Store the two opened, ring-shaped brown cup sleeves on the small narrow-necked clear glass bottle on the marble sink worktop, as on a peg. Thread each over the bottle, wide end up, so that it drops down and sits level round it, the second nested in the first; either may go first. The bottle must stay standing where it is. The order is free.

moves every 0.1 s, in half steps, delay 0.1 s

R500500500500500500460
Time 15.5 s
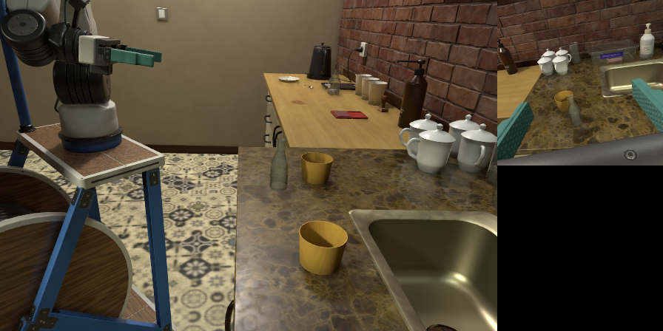C524 R456524434598515510511494401110

R508506496500500503460
R524516488500502507460
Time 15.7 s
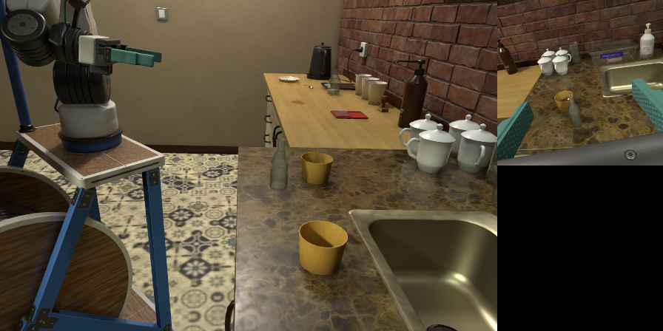C524 R457524434598515510511495401110

R542530477498502513500
R560544467497502520460
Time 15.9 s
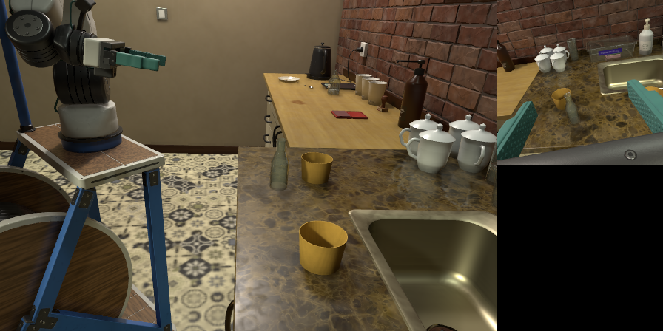C524 R460527432598518510511495401086

R572552461499504524460
R576554459498504526467
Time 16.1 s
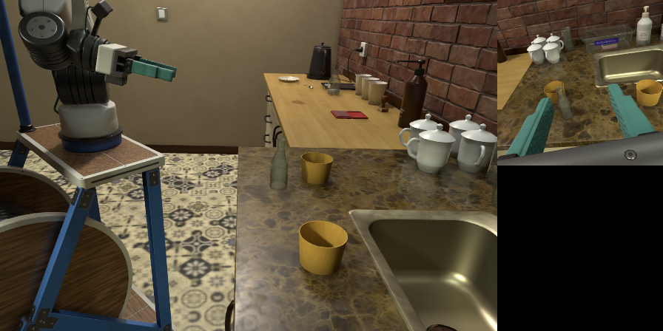C524 R467532428596527509511495401046

R577554458496504525500
R577554458496504525500
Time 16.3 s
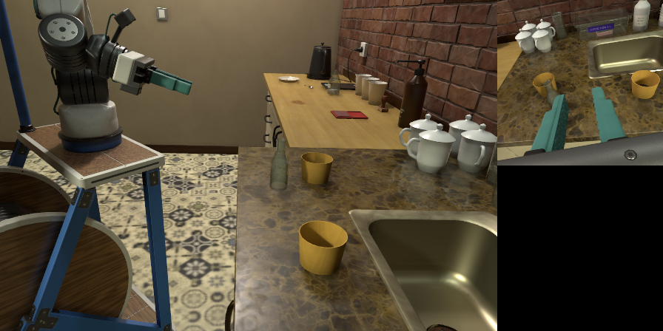C524 R476538423593536507510495401028

R577554458498506526500
R577554458497506528500
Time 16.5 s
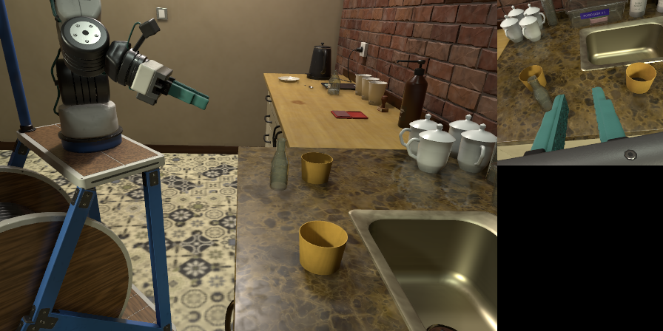C524 R484544419589544506509495401028

R577554458497504528500
R577554458498504526500
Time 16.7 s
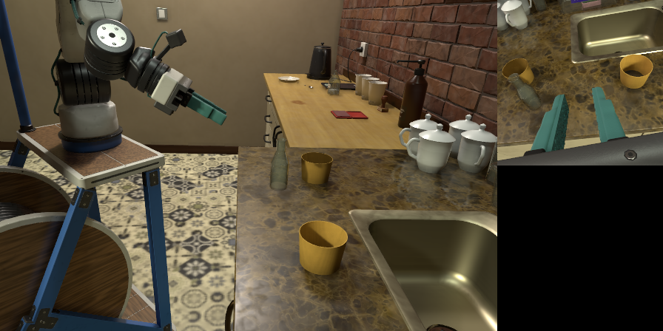C524 R493550414584553504508495400028

R577554458496504525500
R577554458496504525500
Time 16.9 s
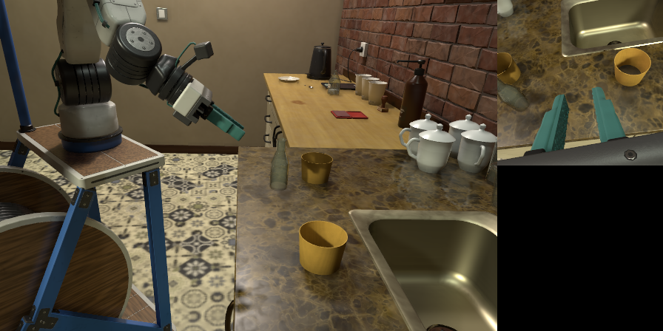C524 R501556409579562503507495400028

R575554456498506526500
R574554458498506526500
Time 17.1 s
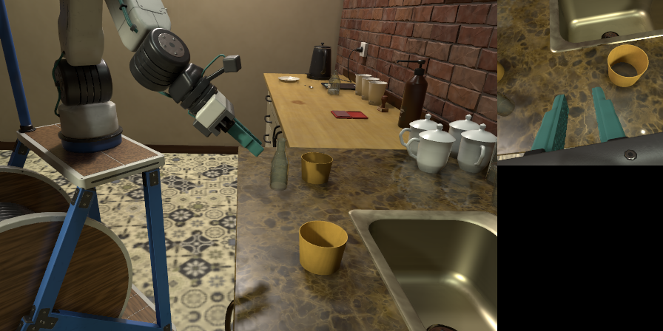C524 R510562405572569501506495400028

R574554458496504525500
R573554460496504525500
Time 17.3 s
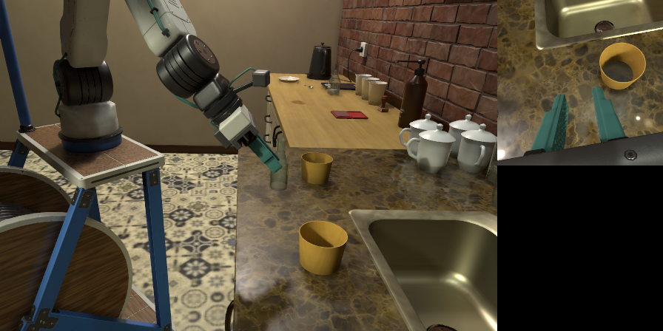C524 R518568400565576499505494400028

R570556460496504525500
R565556464498504523500
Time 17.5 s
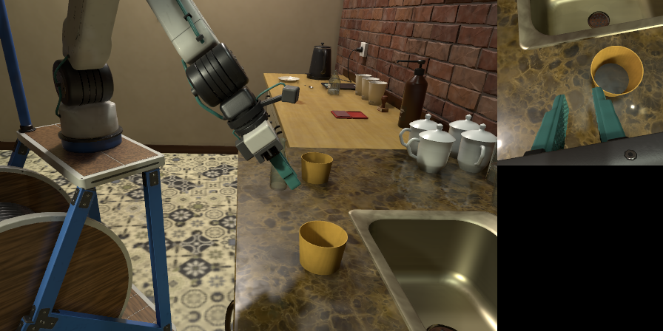C524 R526574396558582497504494400028

R550550470497504520500
R533538480498502513500
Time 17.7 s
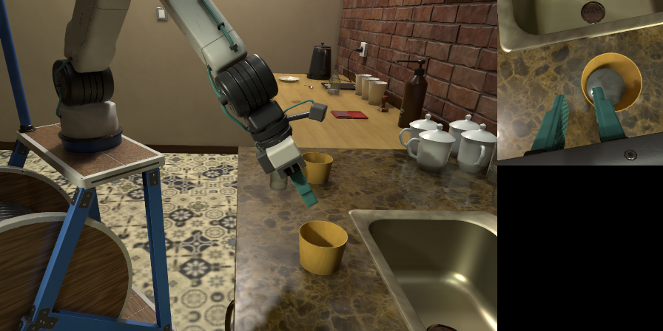C524 R533581392550586496504493400028

R517522488500502507500
R506508495
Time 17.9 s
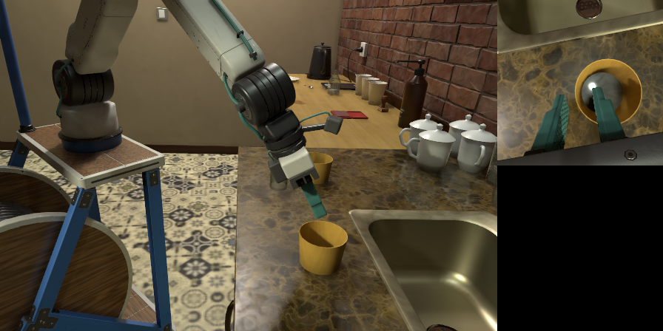C524 R536584390546588495504493400028

hold
hold
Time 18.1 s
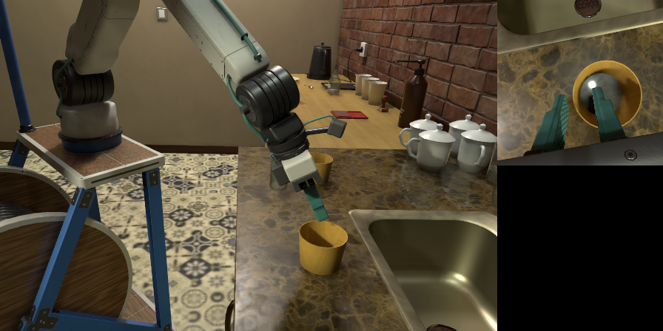C524 R537585389546589495503493400028

hold
R499502502
R501518508
R503534512499498502500
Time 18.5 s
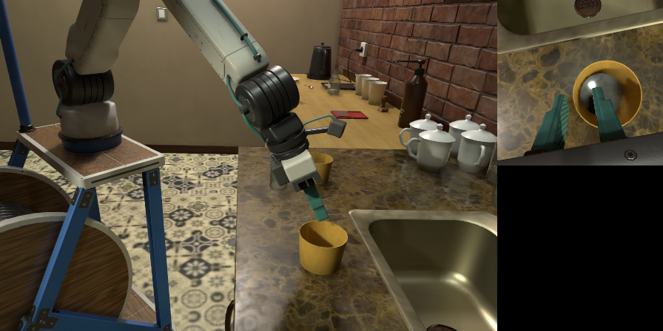C524 R536585390546589495503493400028

R503538510
R502532501
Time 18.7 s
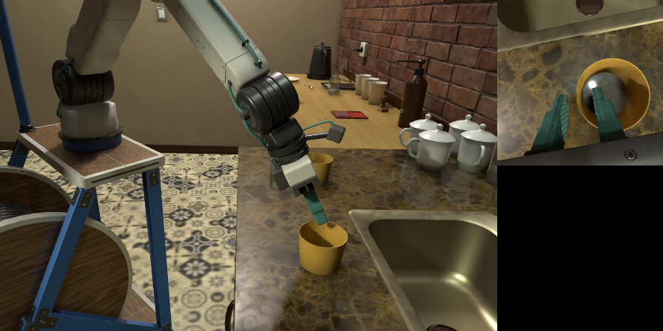C524 R537589391545589495504493400028

R498518499
R498506499
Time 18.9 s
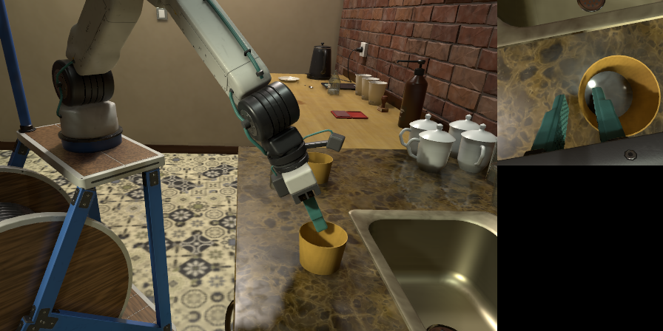C524 R537592391545589495504493400028

R500500500
hold
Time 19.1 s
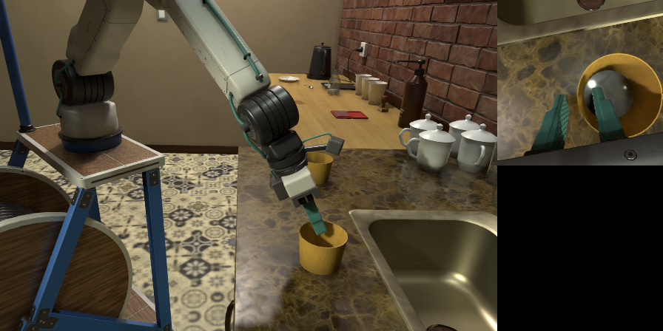C524 R537593391545589495504493400028

R500498500500500500472
hold
hold
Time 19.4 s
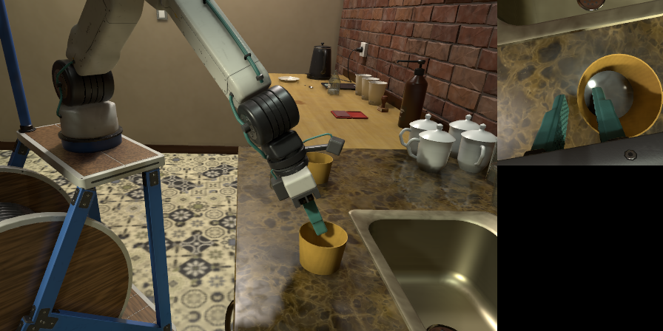C524 R537593391545589495504493400028

hold
hold
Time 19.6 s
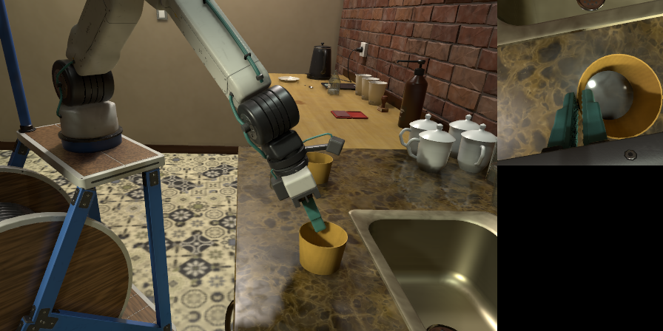C524 R537593391545589495504493400003

hold
R500498500
R500482500
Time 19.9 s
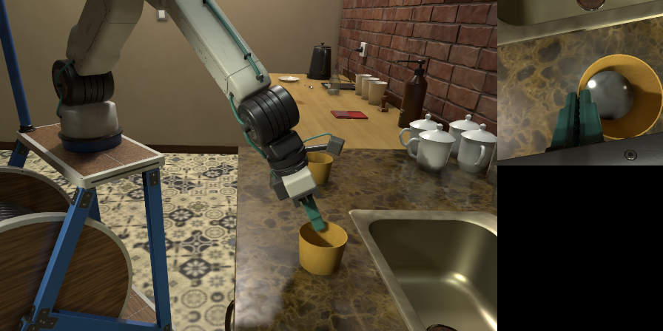C524 R537593391545589495504493400003

R499464502
R498444506
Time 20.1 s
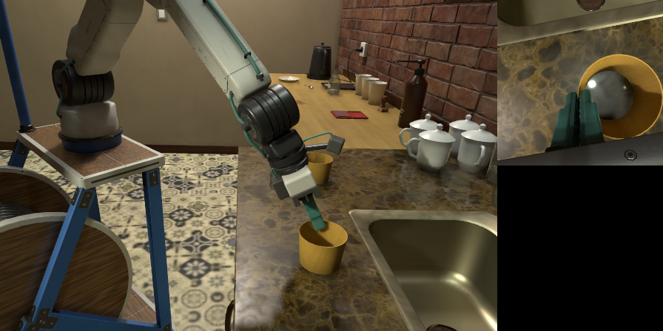C524 R537592391545589495504493400003

R496432515500498500500
R492420534500494500500
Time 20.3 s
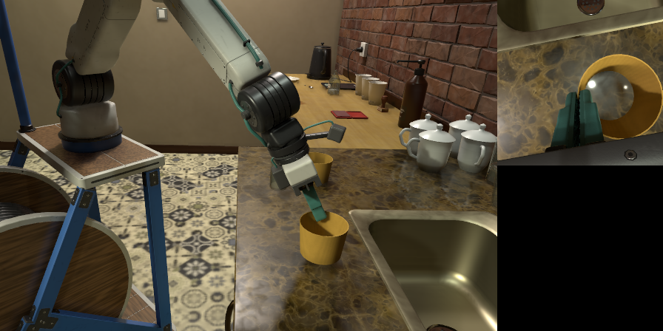C524 R537586392545589495504493400003

R489418554500492500500
R487422570500492500500
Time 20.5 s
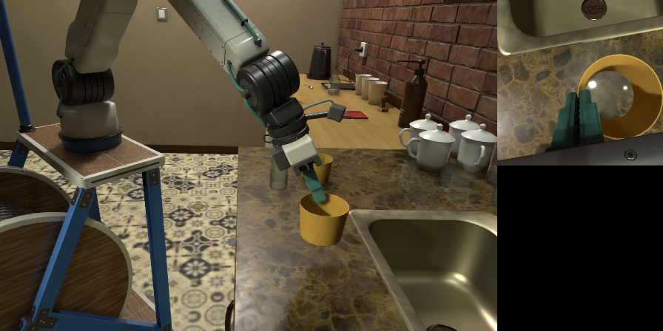C524 R536577395545589496506492400003

R483434582502490501500
R482444591502488501500
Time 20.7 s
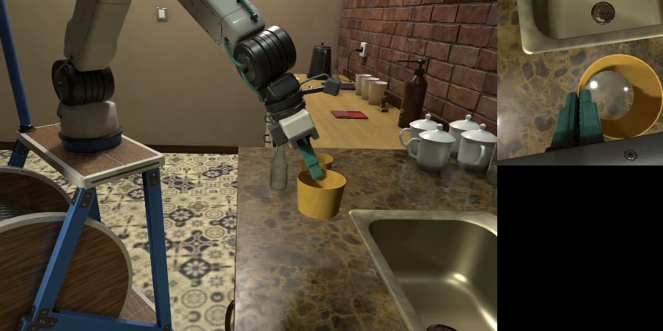C524 R535569402546589497509492401003

R481452596500488500500
R480460600500486500500
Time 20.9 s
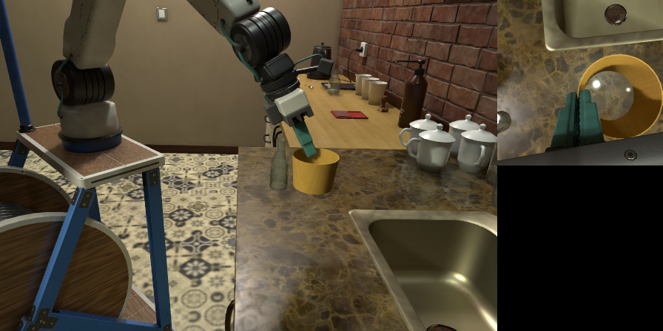C524 R533562412546589499513492401003

R479466602502486501500
R478474603503486500500
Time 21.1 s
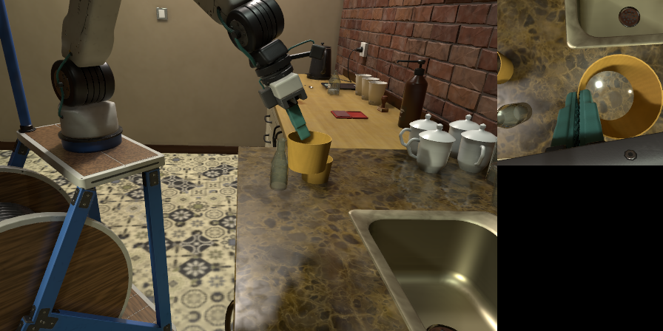C524 R531558423546589501518492402003

R479478604501486498500
R480486607500486500500
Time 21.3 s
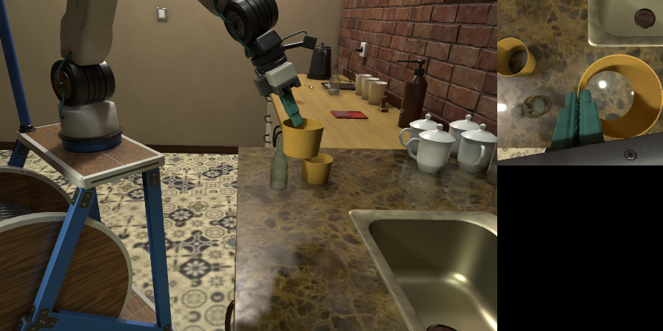C524 R528555435546589504523492403003

R478492606502486501500
R479500602502488501500
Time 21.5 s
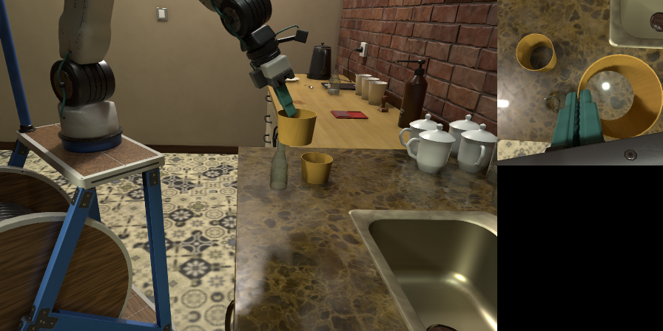C524 R526553447546589506528492404003

R481508596500488500500
R486516572500490500500
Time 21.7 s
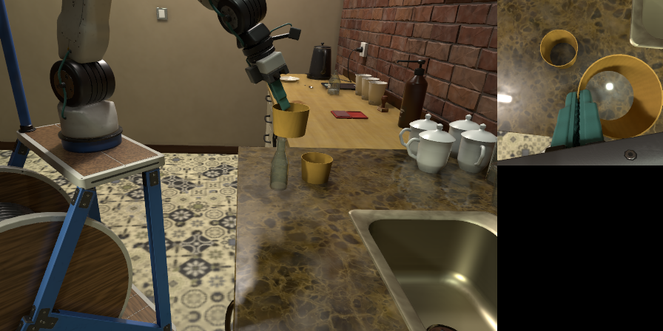C524 R524553458545589508532493406003

R489520544500494500500
R494514521
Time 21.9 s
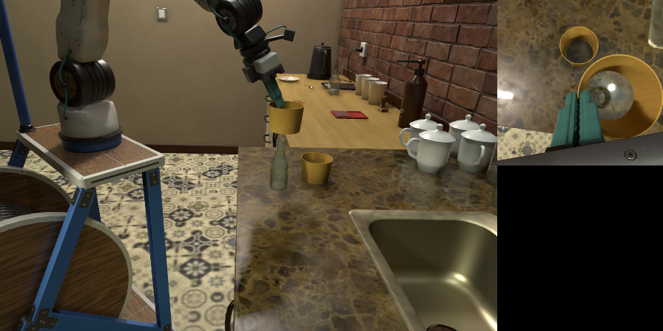C524 R522555466545589510536492407003

hold
hold
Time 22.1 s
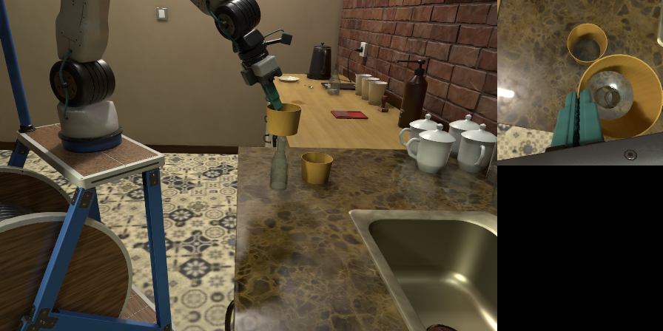C524 R521556469545589510537492407003

hold
hold
R498518493
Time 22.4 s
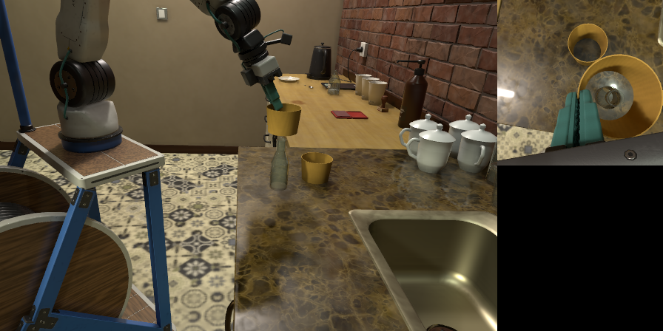C524 R521556469545589510537492407003

R497538488
R497554488
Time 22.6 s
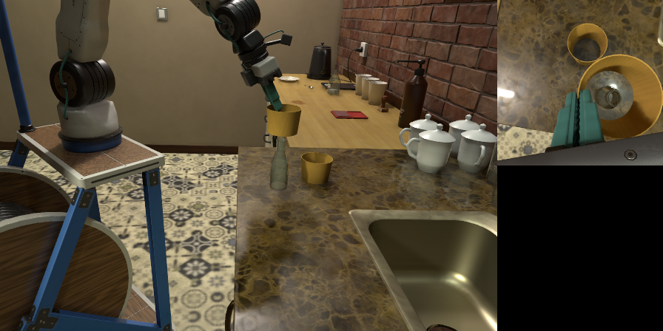C524 R521558469545589510537492407003

R497564490
R496570495
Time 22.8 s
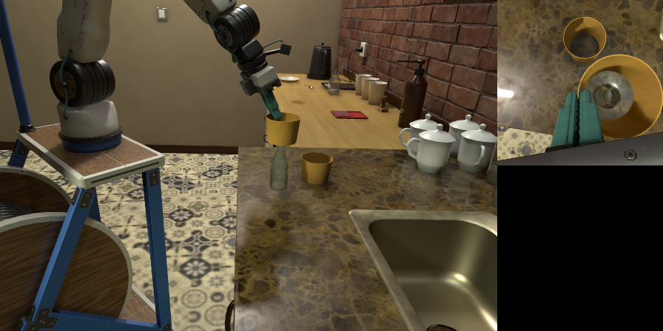C524 R521563467545589510537492407003

R498568499
R500564500
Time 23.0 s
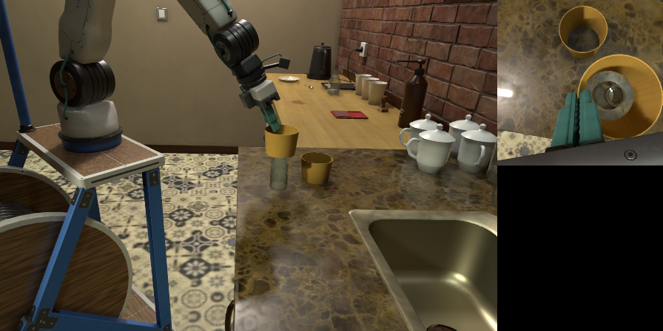C524 R520571467544589510537492407003

R500562500
R498554499
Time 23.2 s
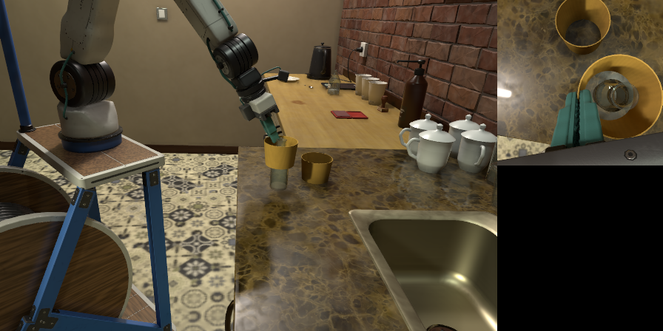C524 R521579467544589510537492407003

R498546499
R500536500
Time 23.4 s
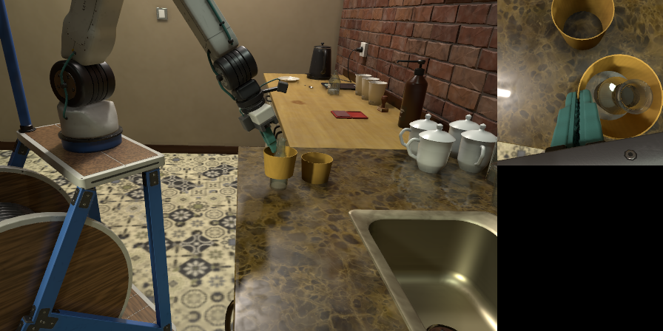C524 R520585466544589510537492407003

R500530500
R500522500
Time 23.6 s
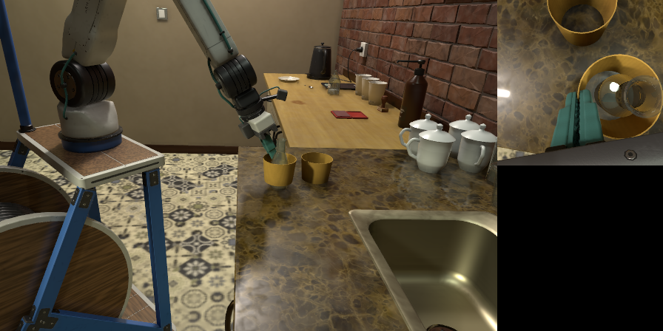C524 R520589466544589510537492407003

R500516500
R500508500
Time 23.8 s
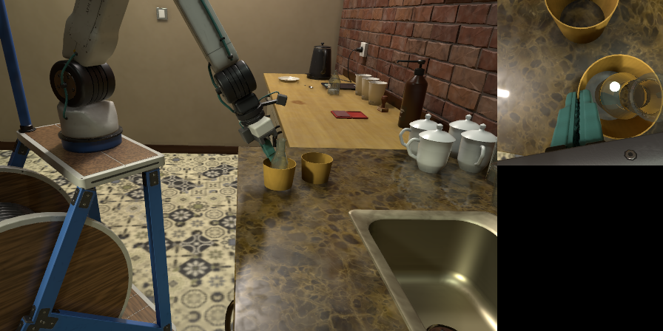C524 R520592466544589510537492407003

hold
hold
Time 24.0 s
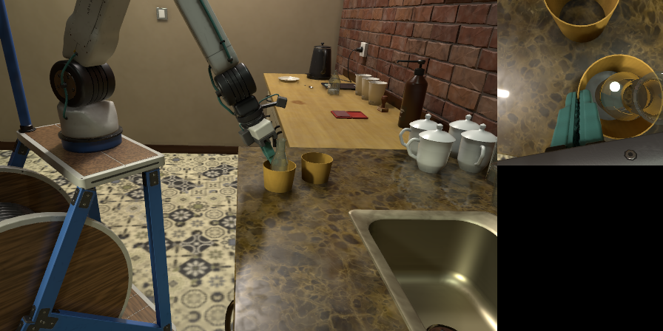C524 R521593466545589510537492407003

R500500500500500500510
hold
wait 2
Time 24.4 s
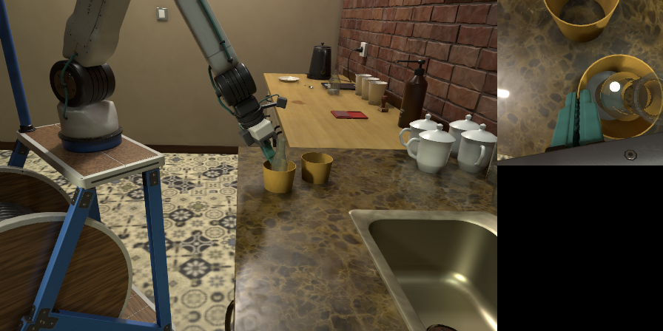C524 R521593466544589510537492407003

R499498502
R497486500
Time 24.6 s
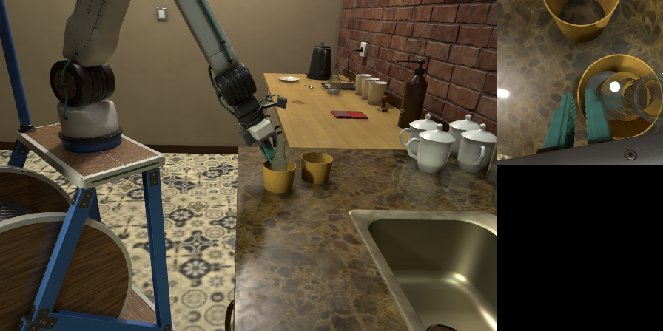C524 R521593466544589510537492407013

R494470501
R496454502500498500500
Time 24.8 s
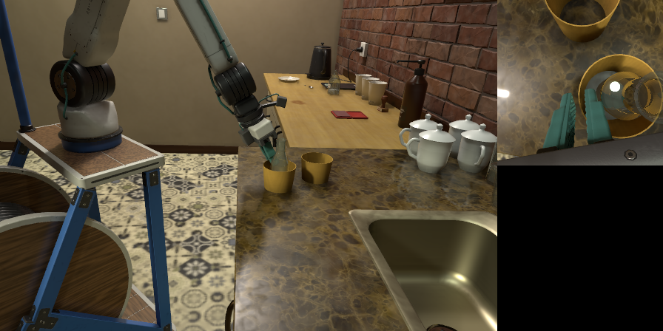C524 R520592467544589510537492407013

R504446508
R527448520500496500500
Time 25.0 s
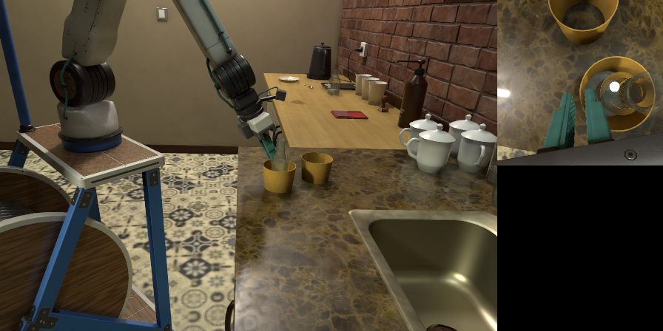C524 R520587467544589511538492408013

R550456533502492501500
R570476540500490503500
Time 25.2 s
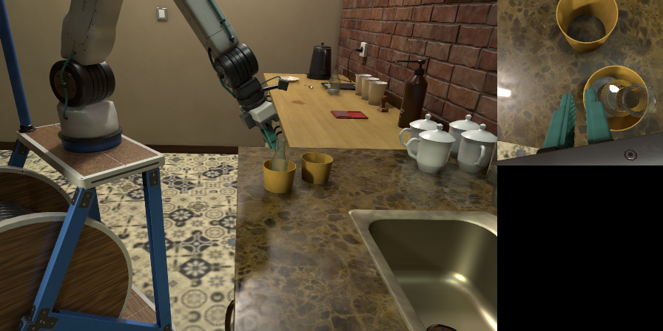C524 R522581469544589511539492408013

R578496543499488502500
R574516541499488502500
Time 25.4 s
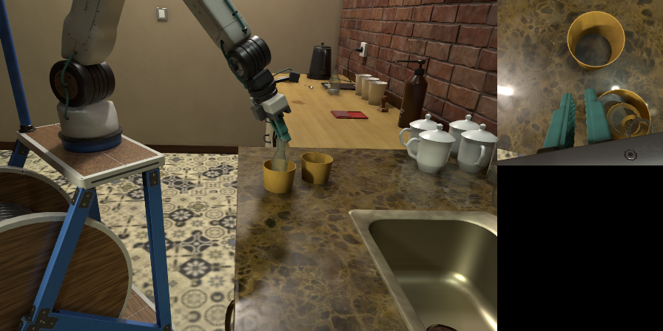C524 R530578473543589513542493410013

R566526532500492500500
R546532522500494500500
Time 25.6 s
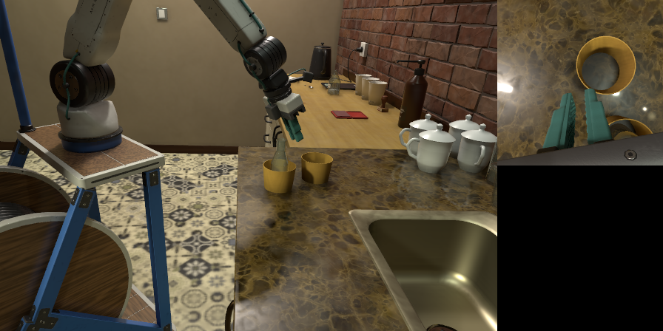C524 R538579477542590514546493412013

R526528512500496500500
R512516504
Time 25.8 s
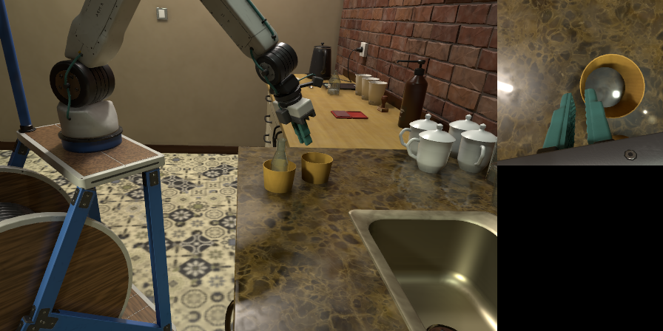C524 R543583480541590515548493413013

hold
hold
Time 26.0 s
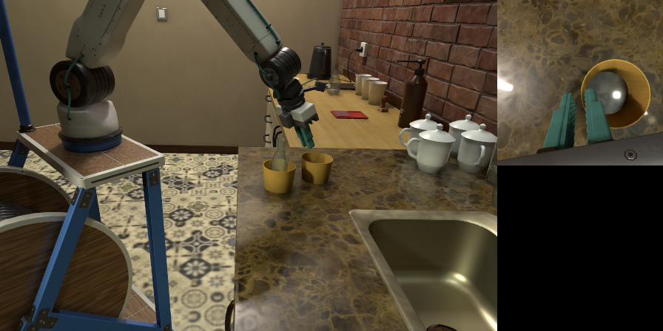C524 R545585481541590516549493413013

hold
R501518498500500500515
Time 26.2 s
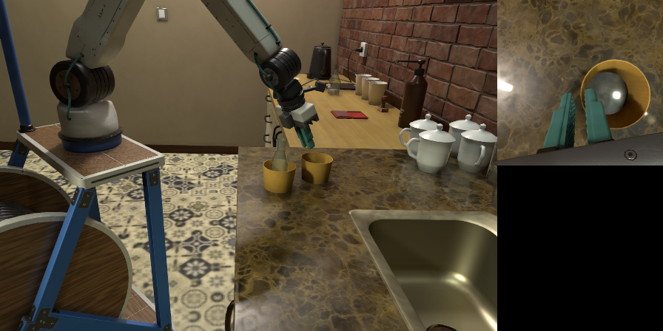C524 R545585481541590516549493413013

R500534497
R501538498
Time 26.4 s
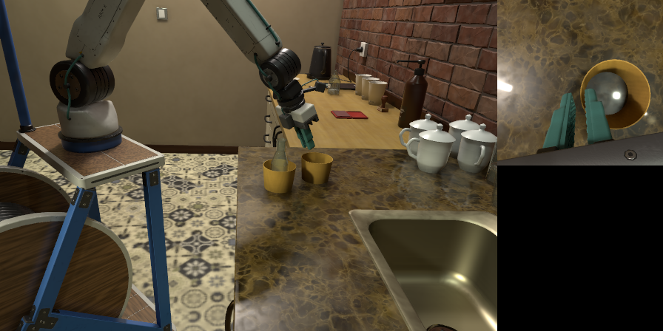C524 R545587481541590516549493413013

R501528498
R501516498
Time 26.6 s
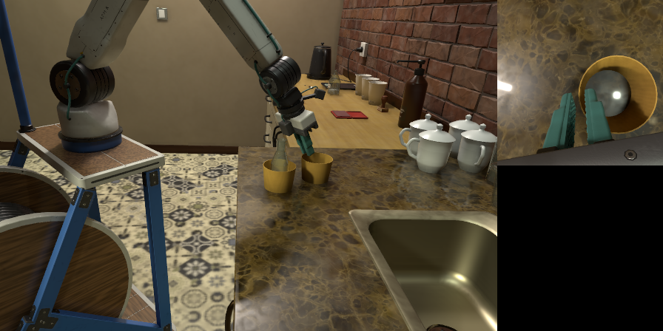C524 R545591480541590516549493413015

hold
R500500500
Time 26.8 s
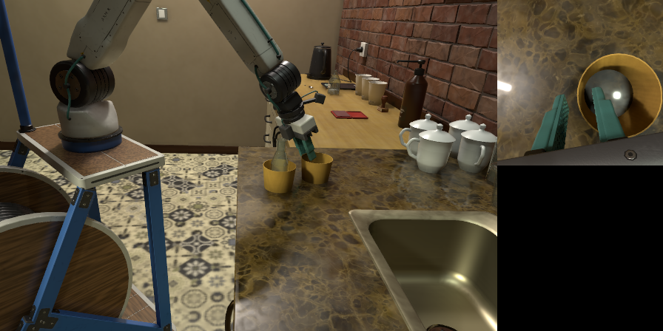C524 R545593480541590516549493413028

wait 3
R499500502500500500472
hold
hold
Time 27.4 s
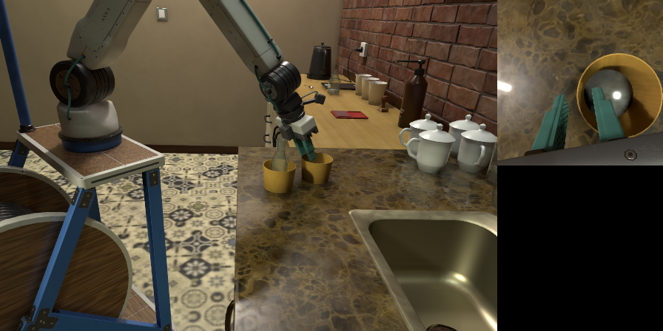C524 R545593480541590516549493413028

hold
hold
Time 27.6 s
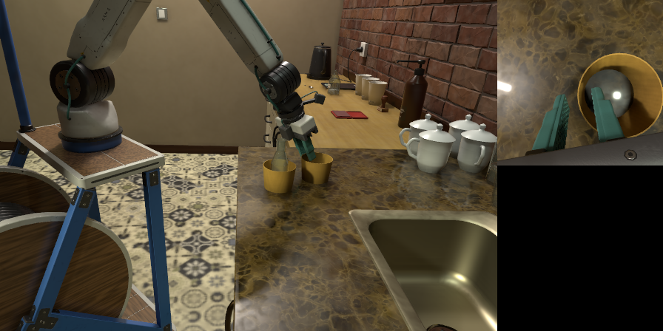C524 R545593480541590516549493413013

hold
R500490500
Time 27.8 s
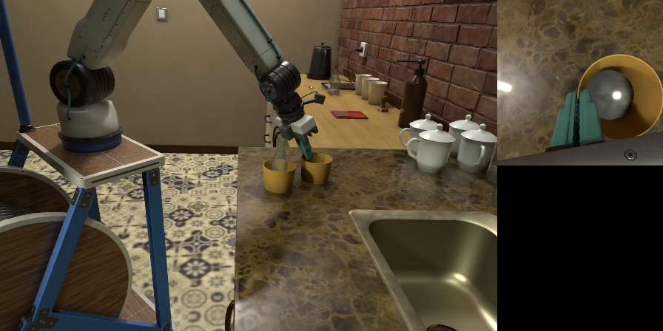C524 R545593480541590516549493413003

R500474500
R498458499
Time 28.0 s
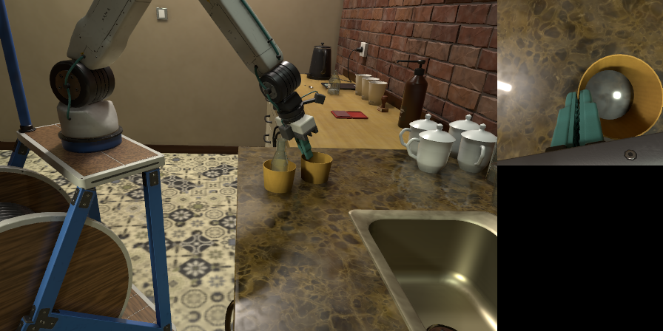C524 R545592480541590516549493413003

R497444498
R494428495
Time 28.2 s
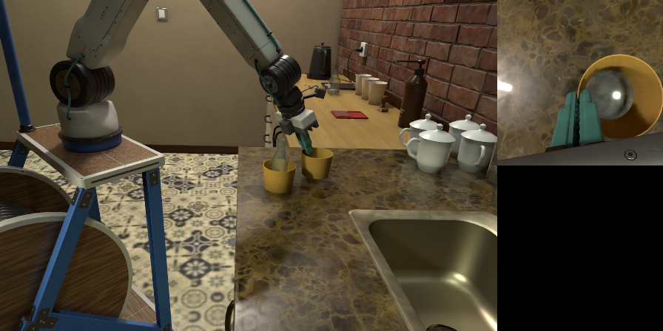C524 R545588480541590515549493413003

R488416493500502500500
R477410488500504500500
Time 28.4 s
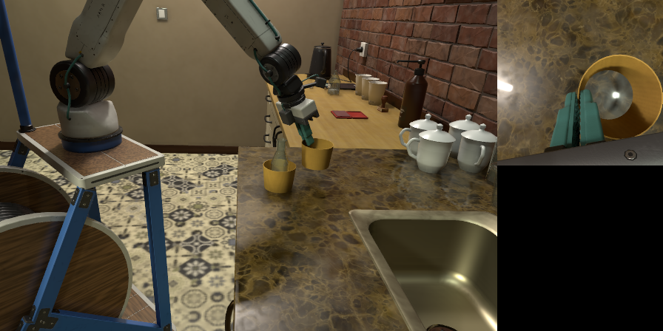C524 R545580480541590516549493413004

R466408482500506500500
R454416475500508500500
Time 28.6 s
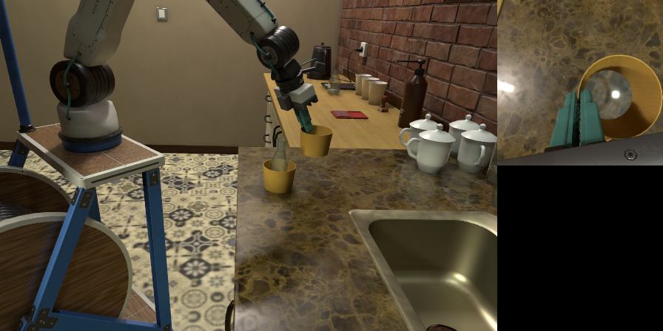C524 R542571478541590515548493412004

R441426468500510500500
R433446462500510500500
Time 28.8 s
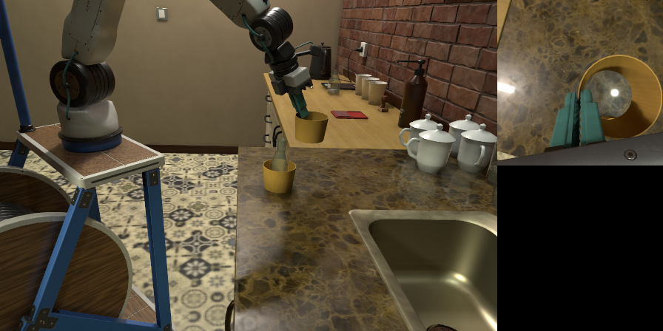C524 R537561476542590514545492411004

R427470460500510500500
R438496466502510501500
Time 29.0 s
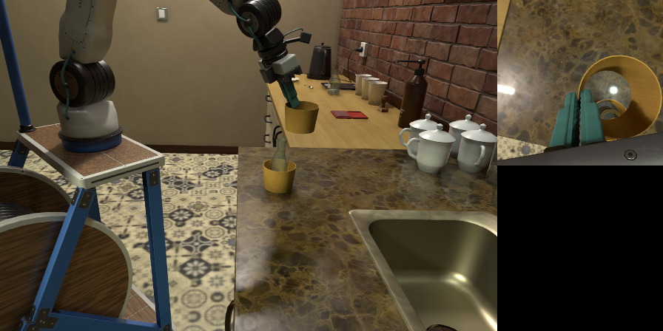C524 R530554472543590512541492409004

R458516479
R480522490499502502500
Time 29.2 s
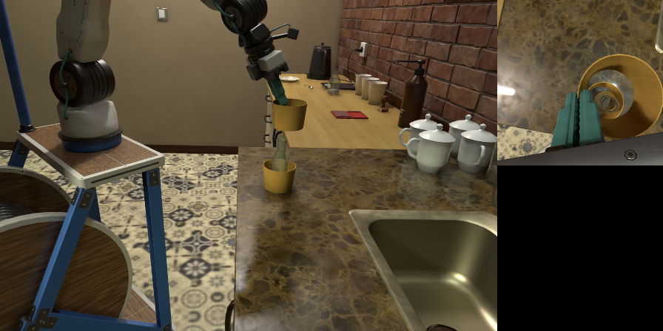C524 R523553468543590511538493408003

hold
R498502499
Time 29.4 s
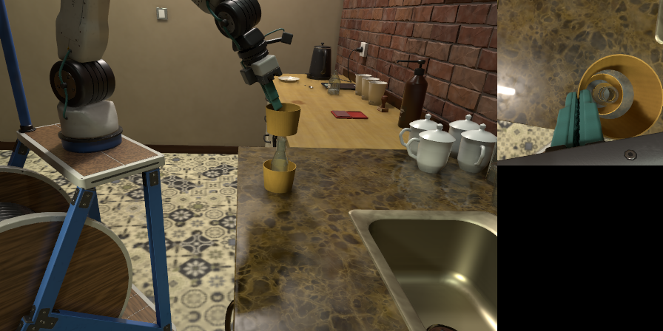C524 R520556467543590510537493407003

hold
hold
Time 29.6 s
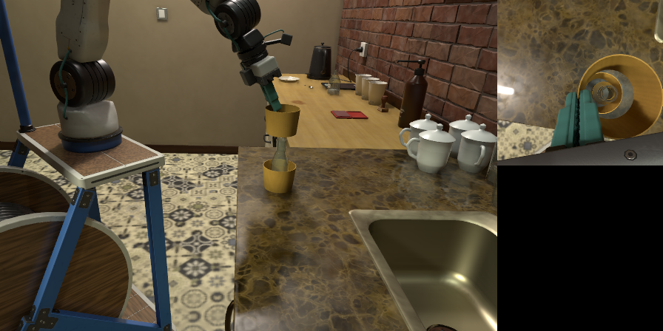C524 R520556466543590510537493407003

R500522500
R500546500
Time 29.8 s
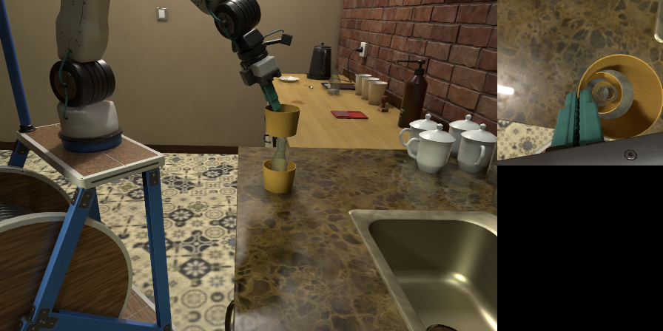C524 R520557466543590510537493407003

R503564500
R501568498
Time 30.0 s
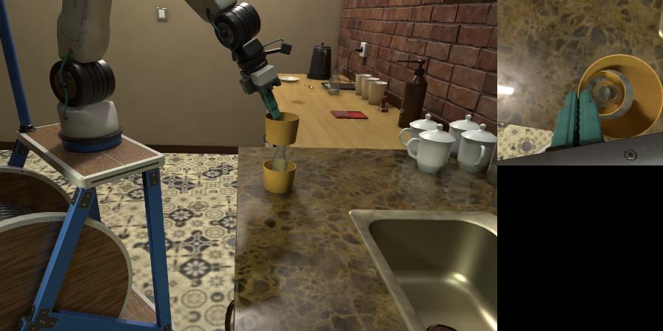C524 R520563466543590510537493407003

R500564500
R499554502
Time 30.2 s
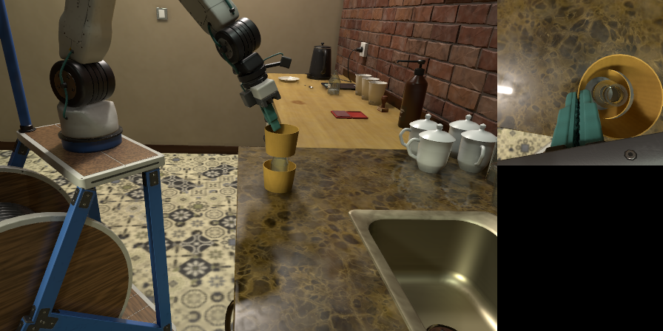C524 R520571466543590510537493407003

R500546500
R500542500
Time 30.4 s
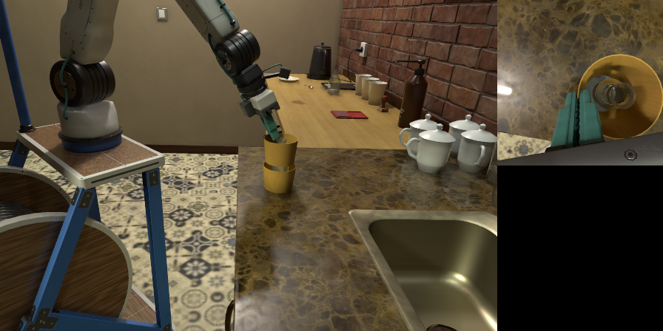C524 R520576467543590510537493407003

R500538500
R500534500
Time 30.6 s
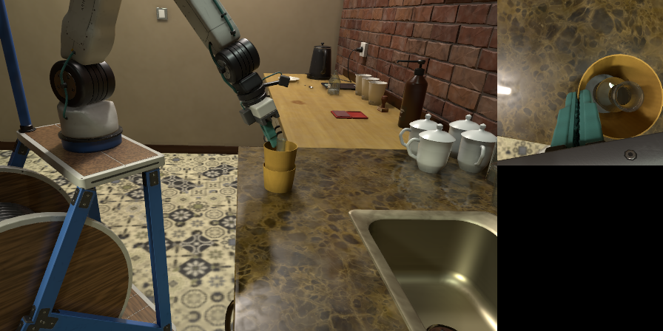C524 R520581466543590510537493407003

R500528500
R500520500
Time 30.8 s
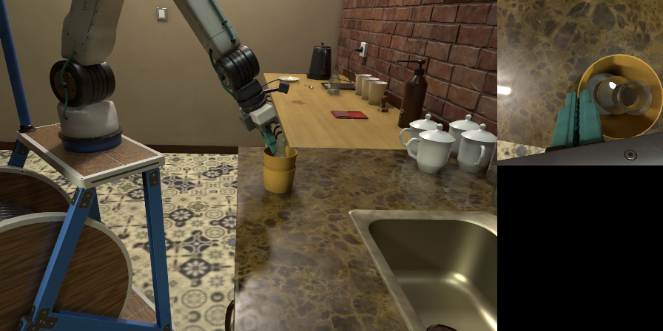C524 R520585466543590510537493407003

R498510499
hold
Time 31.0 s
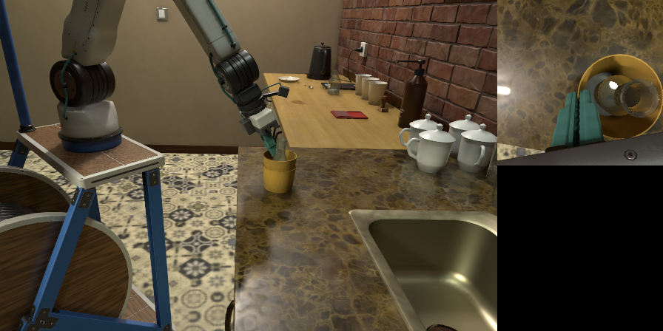C524 R520587466543590510537493407003

hold
hold
R500500500500502500510
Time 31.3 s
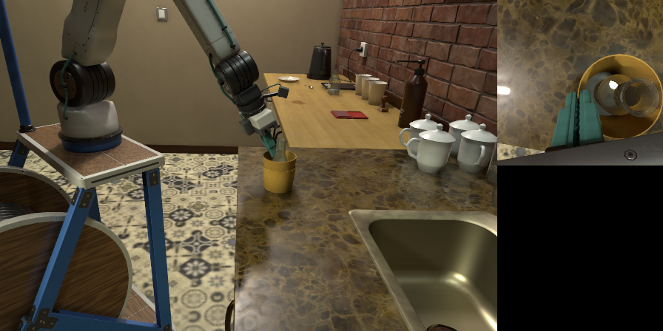C524 R520587466543590510537493407003

hold
hold
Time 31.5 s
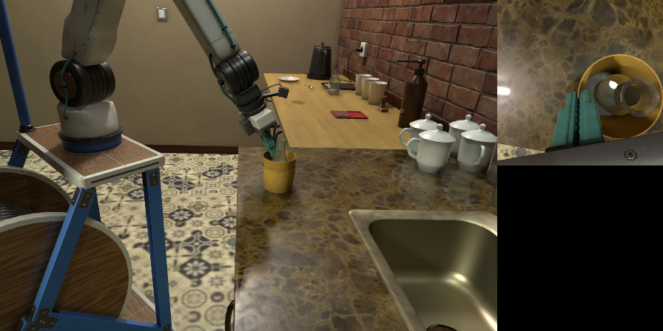C524 R520587466543590510536493407004

hold
R499492502
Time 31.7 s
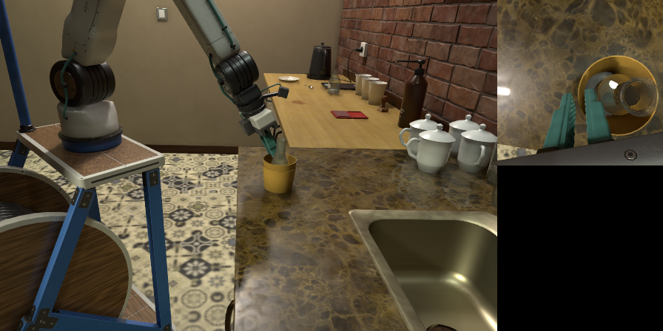C524 R520587466543590510536493407013

R496476502
R492460501
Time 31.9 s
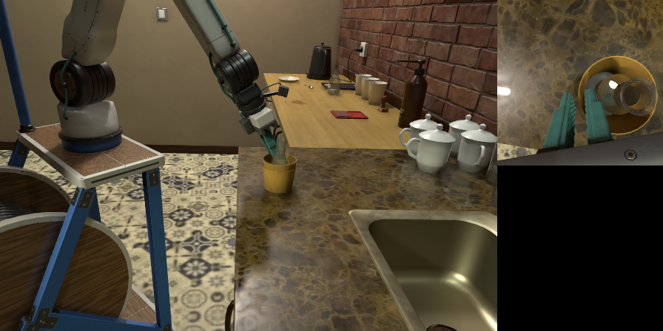C524 R520585466543590510536493407013

R488446499
R485430496
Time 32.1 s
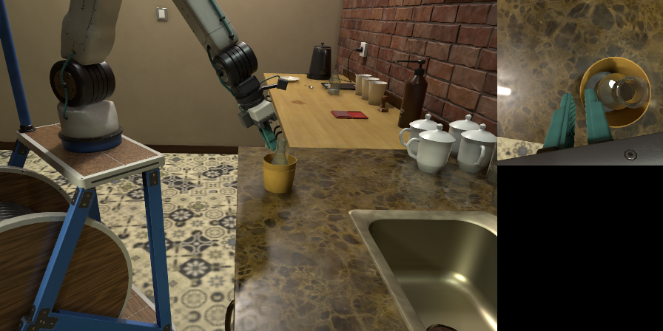C524 R519580467543590510536493407013

R481416496
R476412492
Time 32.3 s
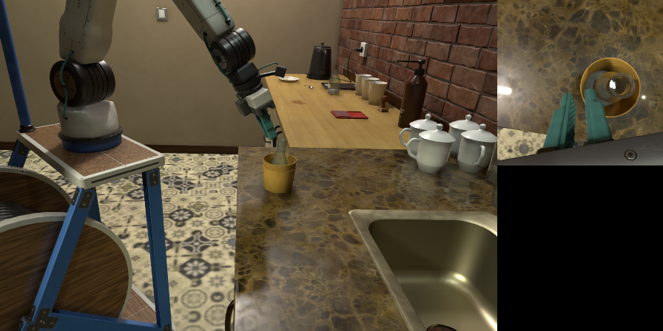C524 R517572466543590510536493407013

R476414489
R480430490
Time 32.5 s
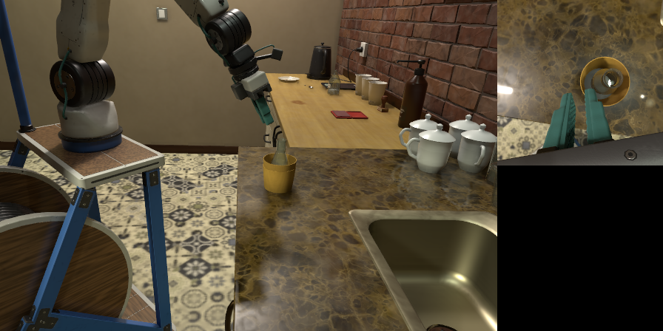C524 R515562465543590510536493407013

R486452492
R492474494
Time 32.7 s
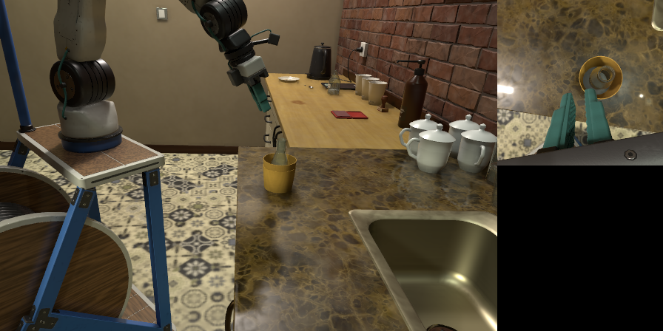C524 R513555464543590510536493407013

hold
hold
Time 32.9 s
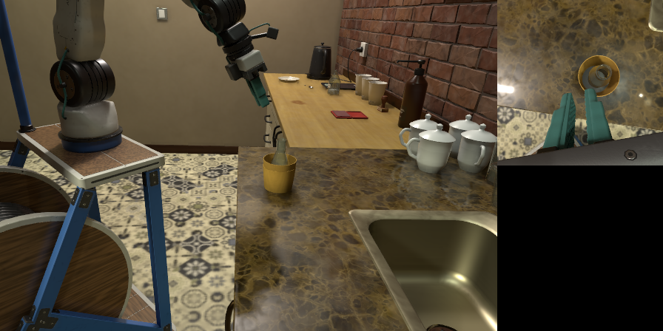C524 R512553464543590510536493407013

hold
hold
R500500500500498500540
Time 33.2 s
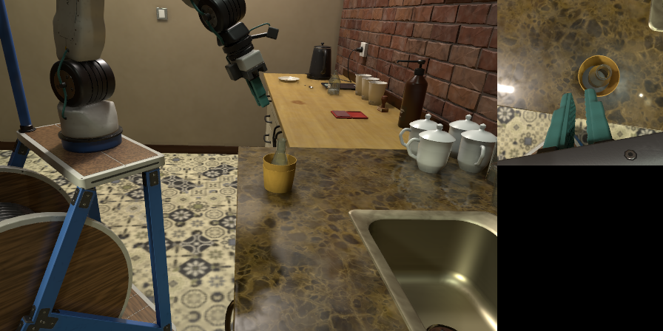C524 R512553464543590510536493407013

R500500500500500500540
R500500500500500500540
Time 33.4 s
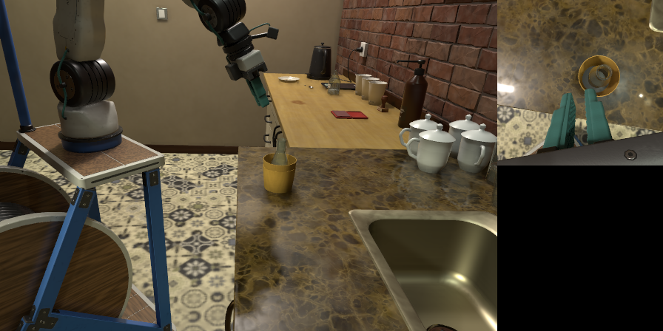C524 R512553464543590510537493407013

R500500500500500500540
R500500500500500500540
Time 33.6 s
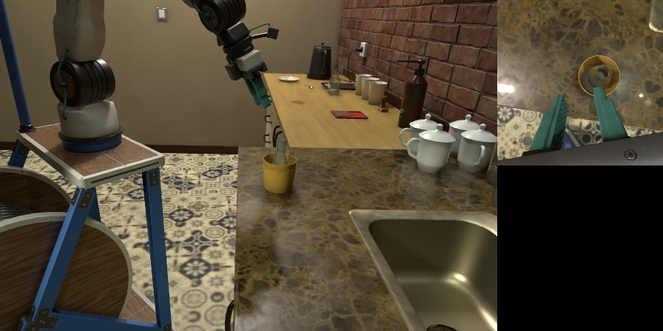C524 R512553464543590510537493407046

R500500500500500500540
R500500500500500500540
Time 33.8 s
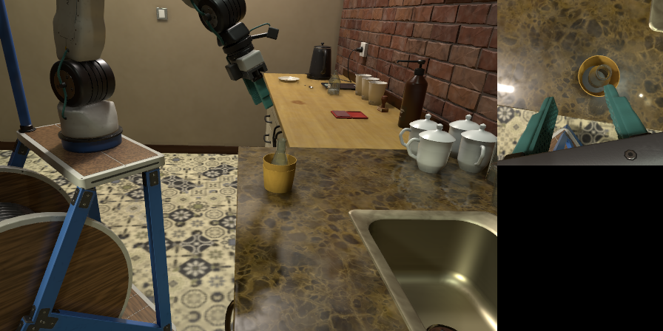C524 R512553464543590510537493407053

R500500500500500500540
R500498500500500500539
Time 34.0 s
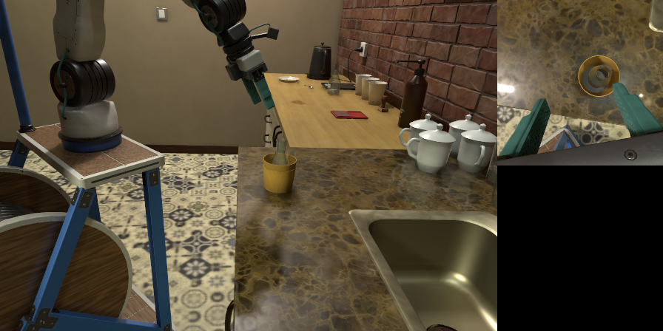C524 R512553464543590510537493407086

hold
hold
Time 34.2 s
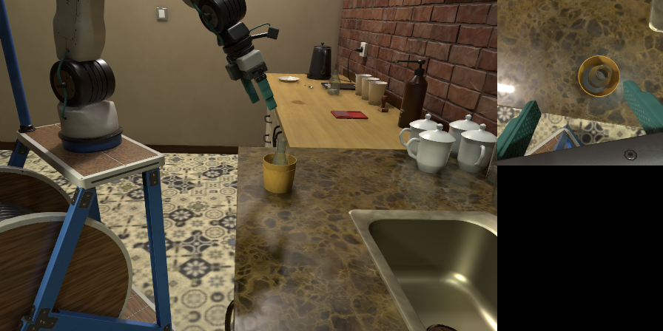C524 R512553464543590510537493407093

hold
hold
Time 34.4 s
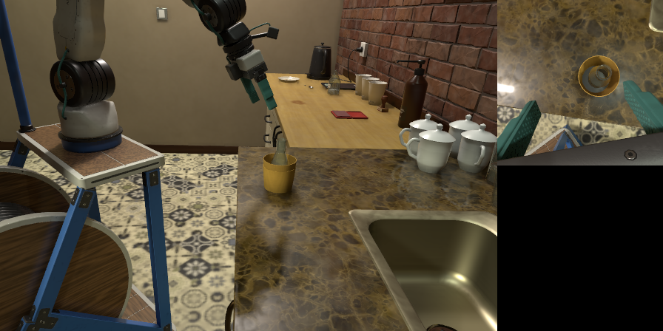C524 R512553464543590510537493407094

hold
hold
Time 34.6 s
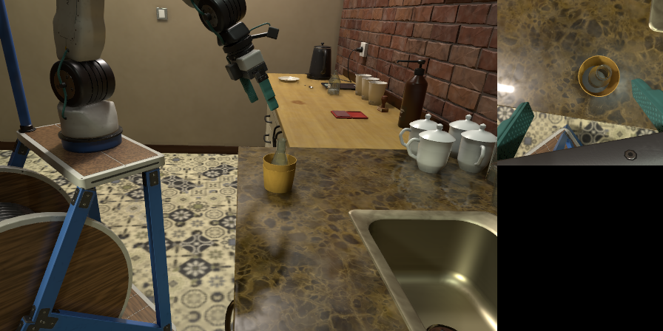C524 R512553464543590510537493407110

hold
hold
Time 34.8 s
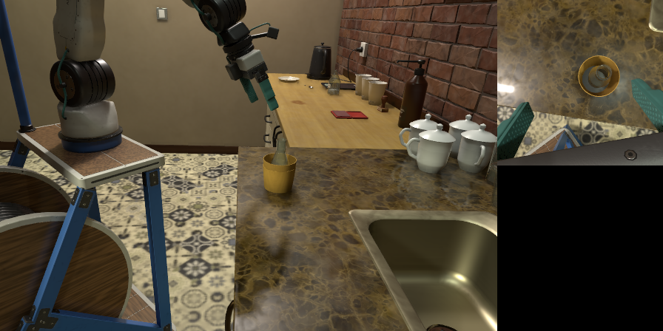C524 R512553464543590510537493407110

hold
hold
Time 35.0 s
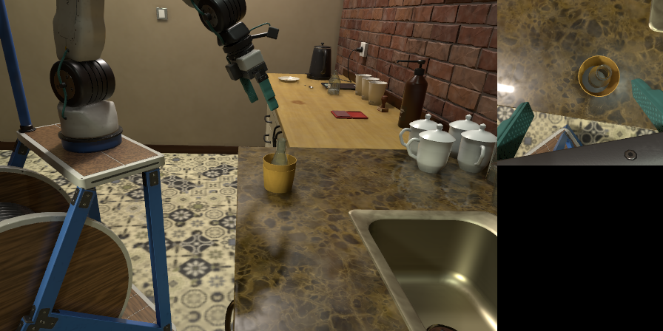C524 R512553464543590510537493407110

hold
hold
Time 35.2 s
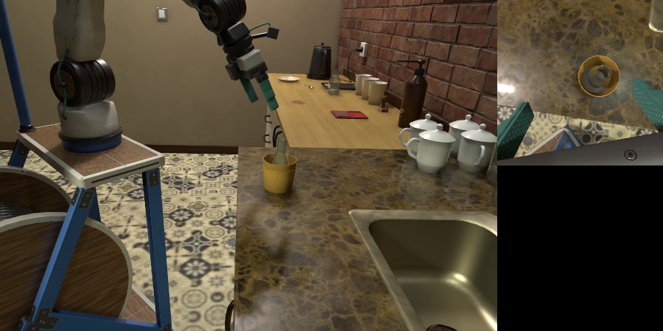C524 R512553464543590510537493407110

done
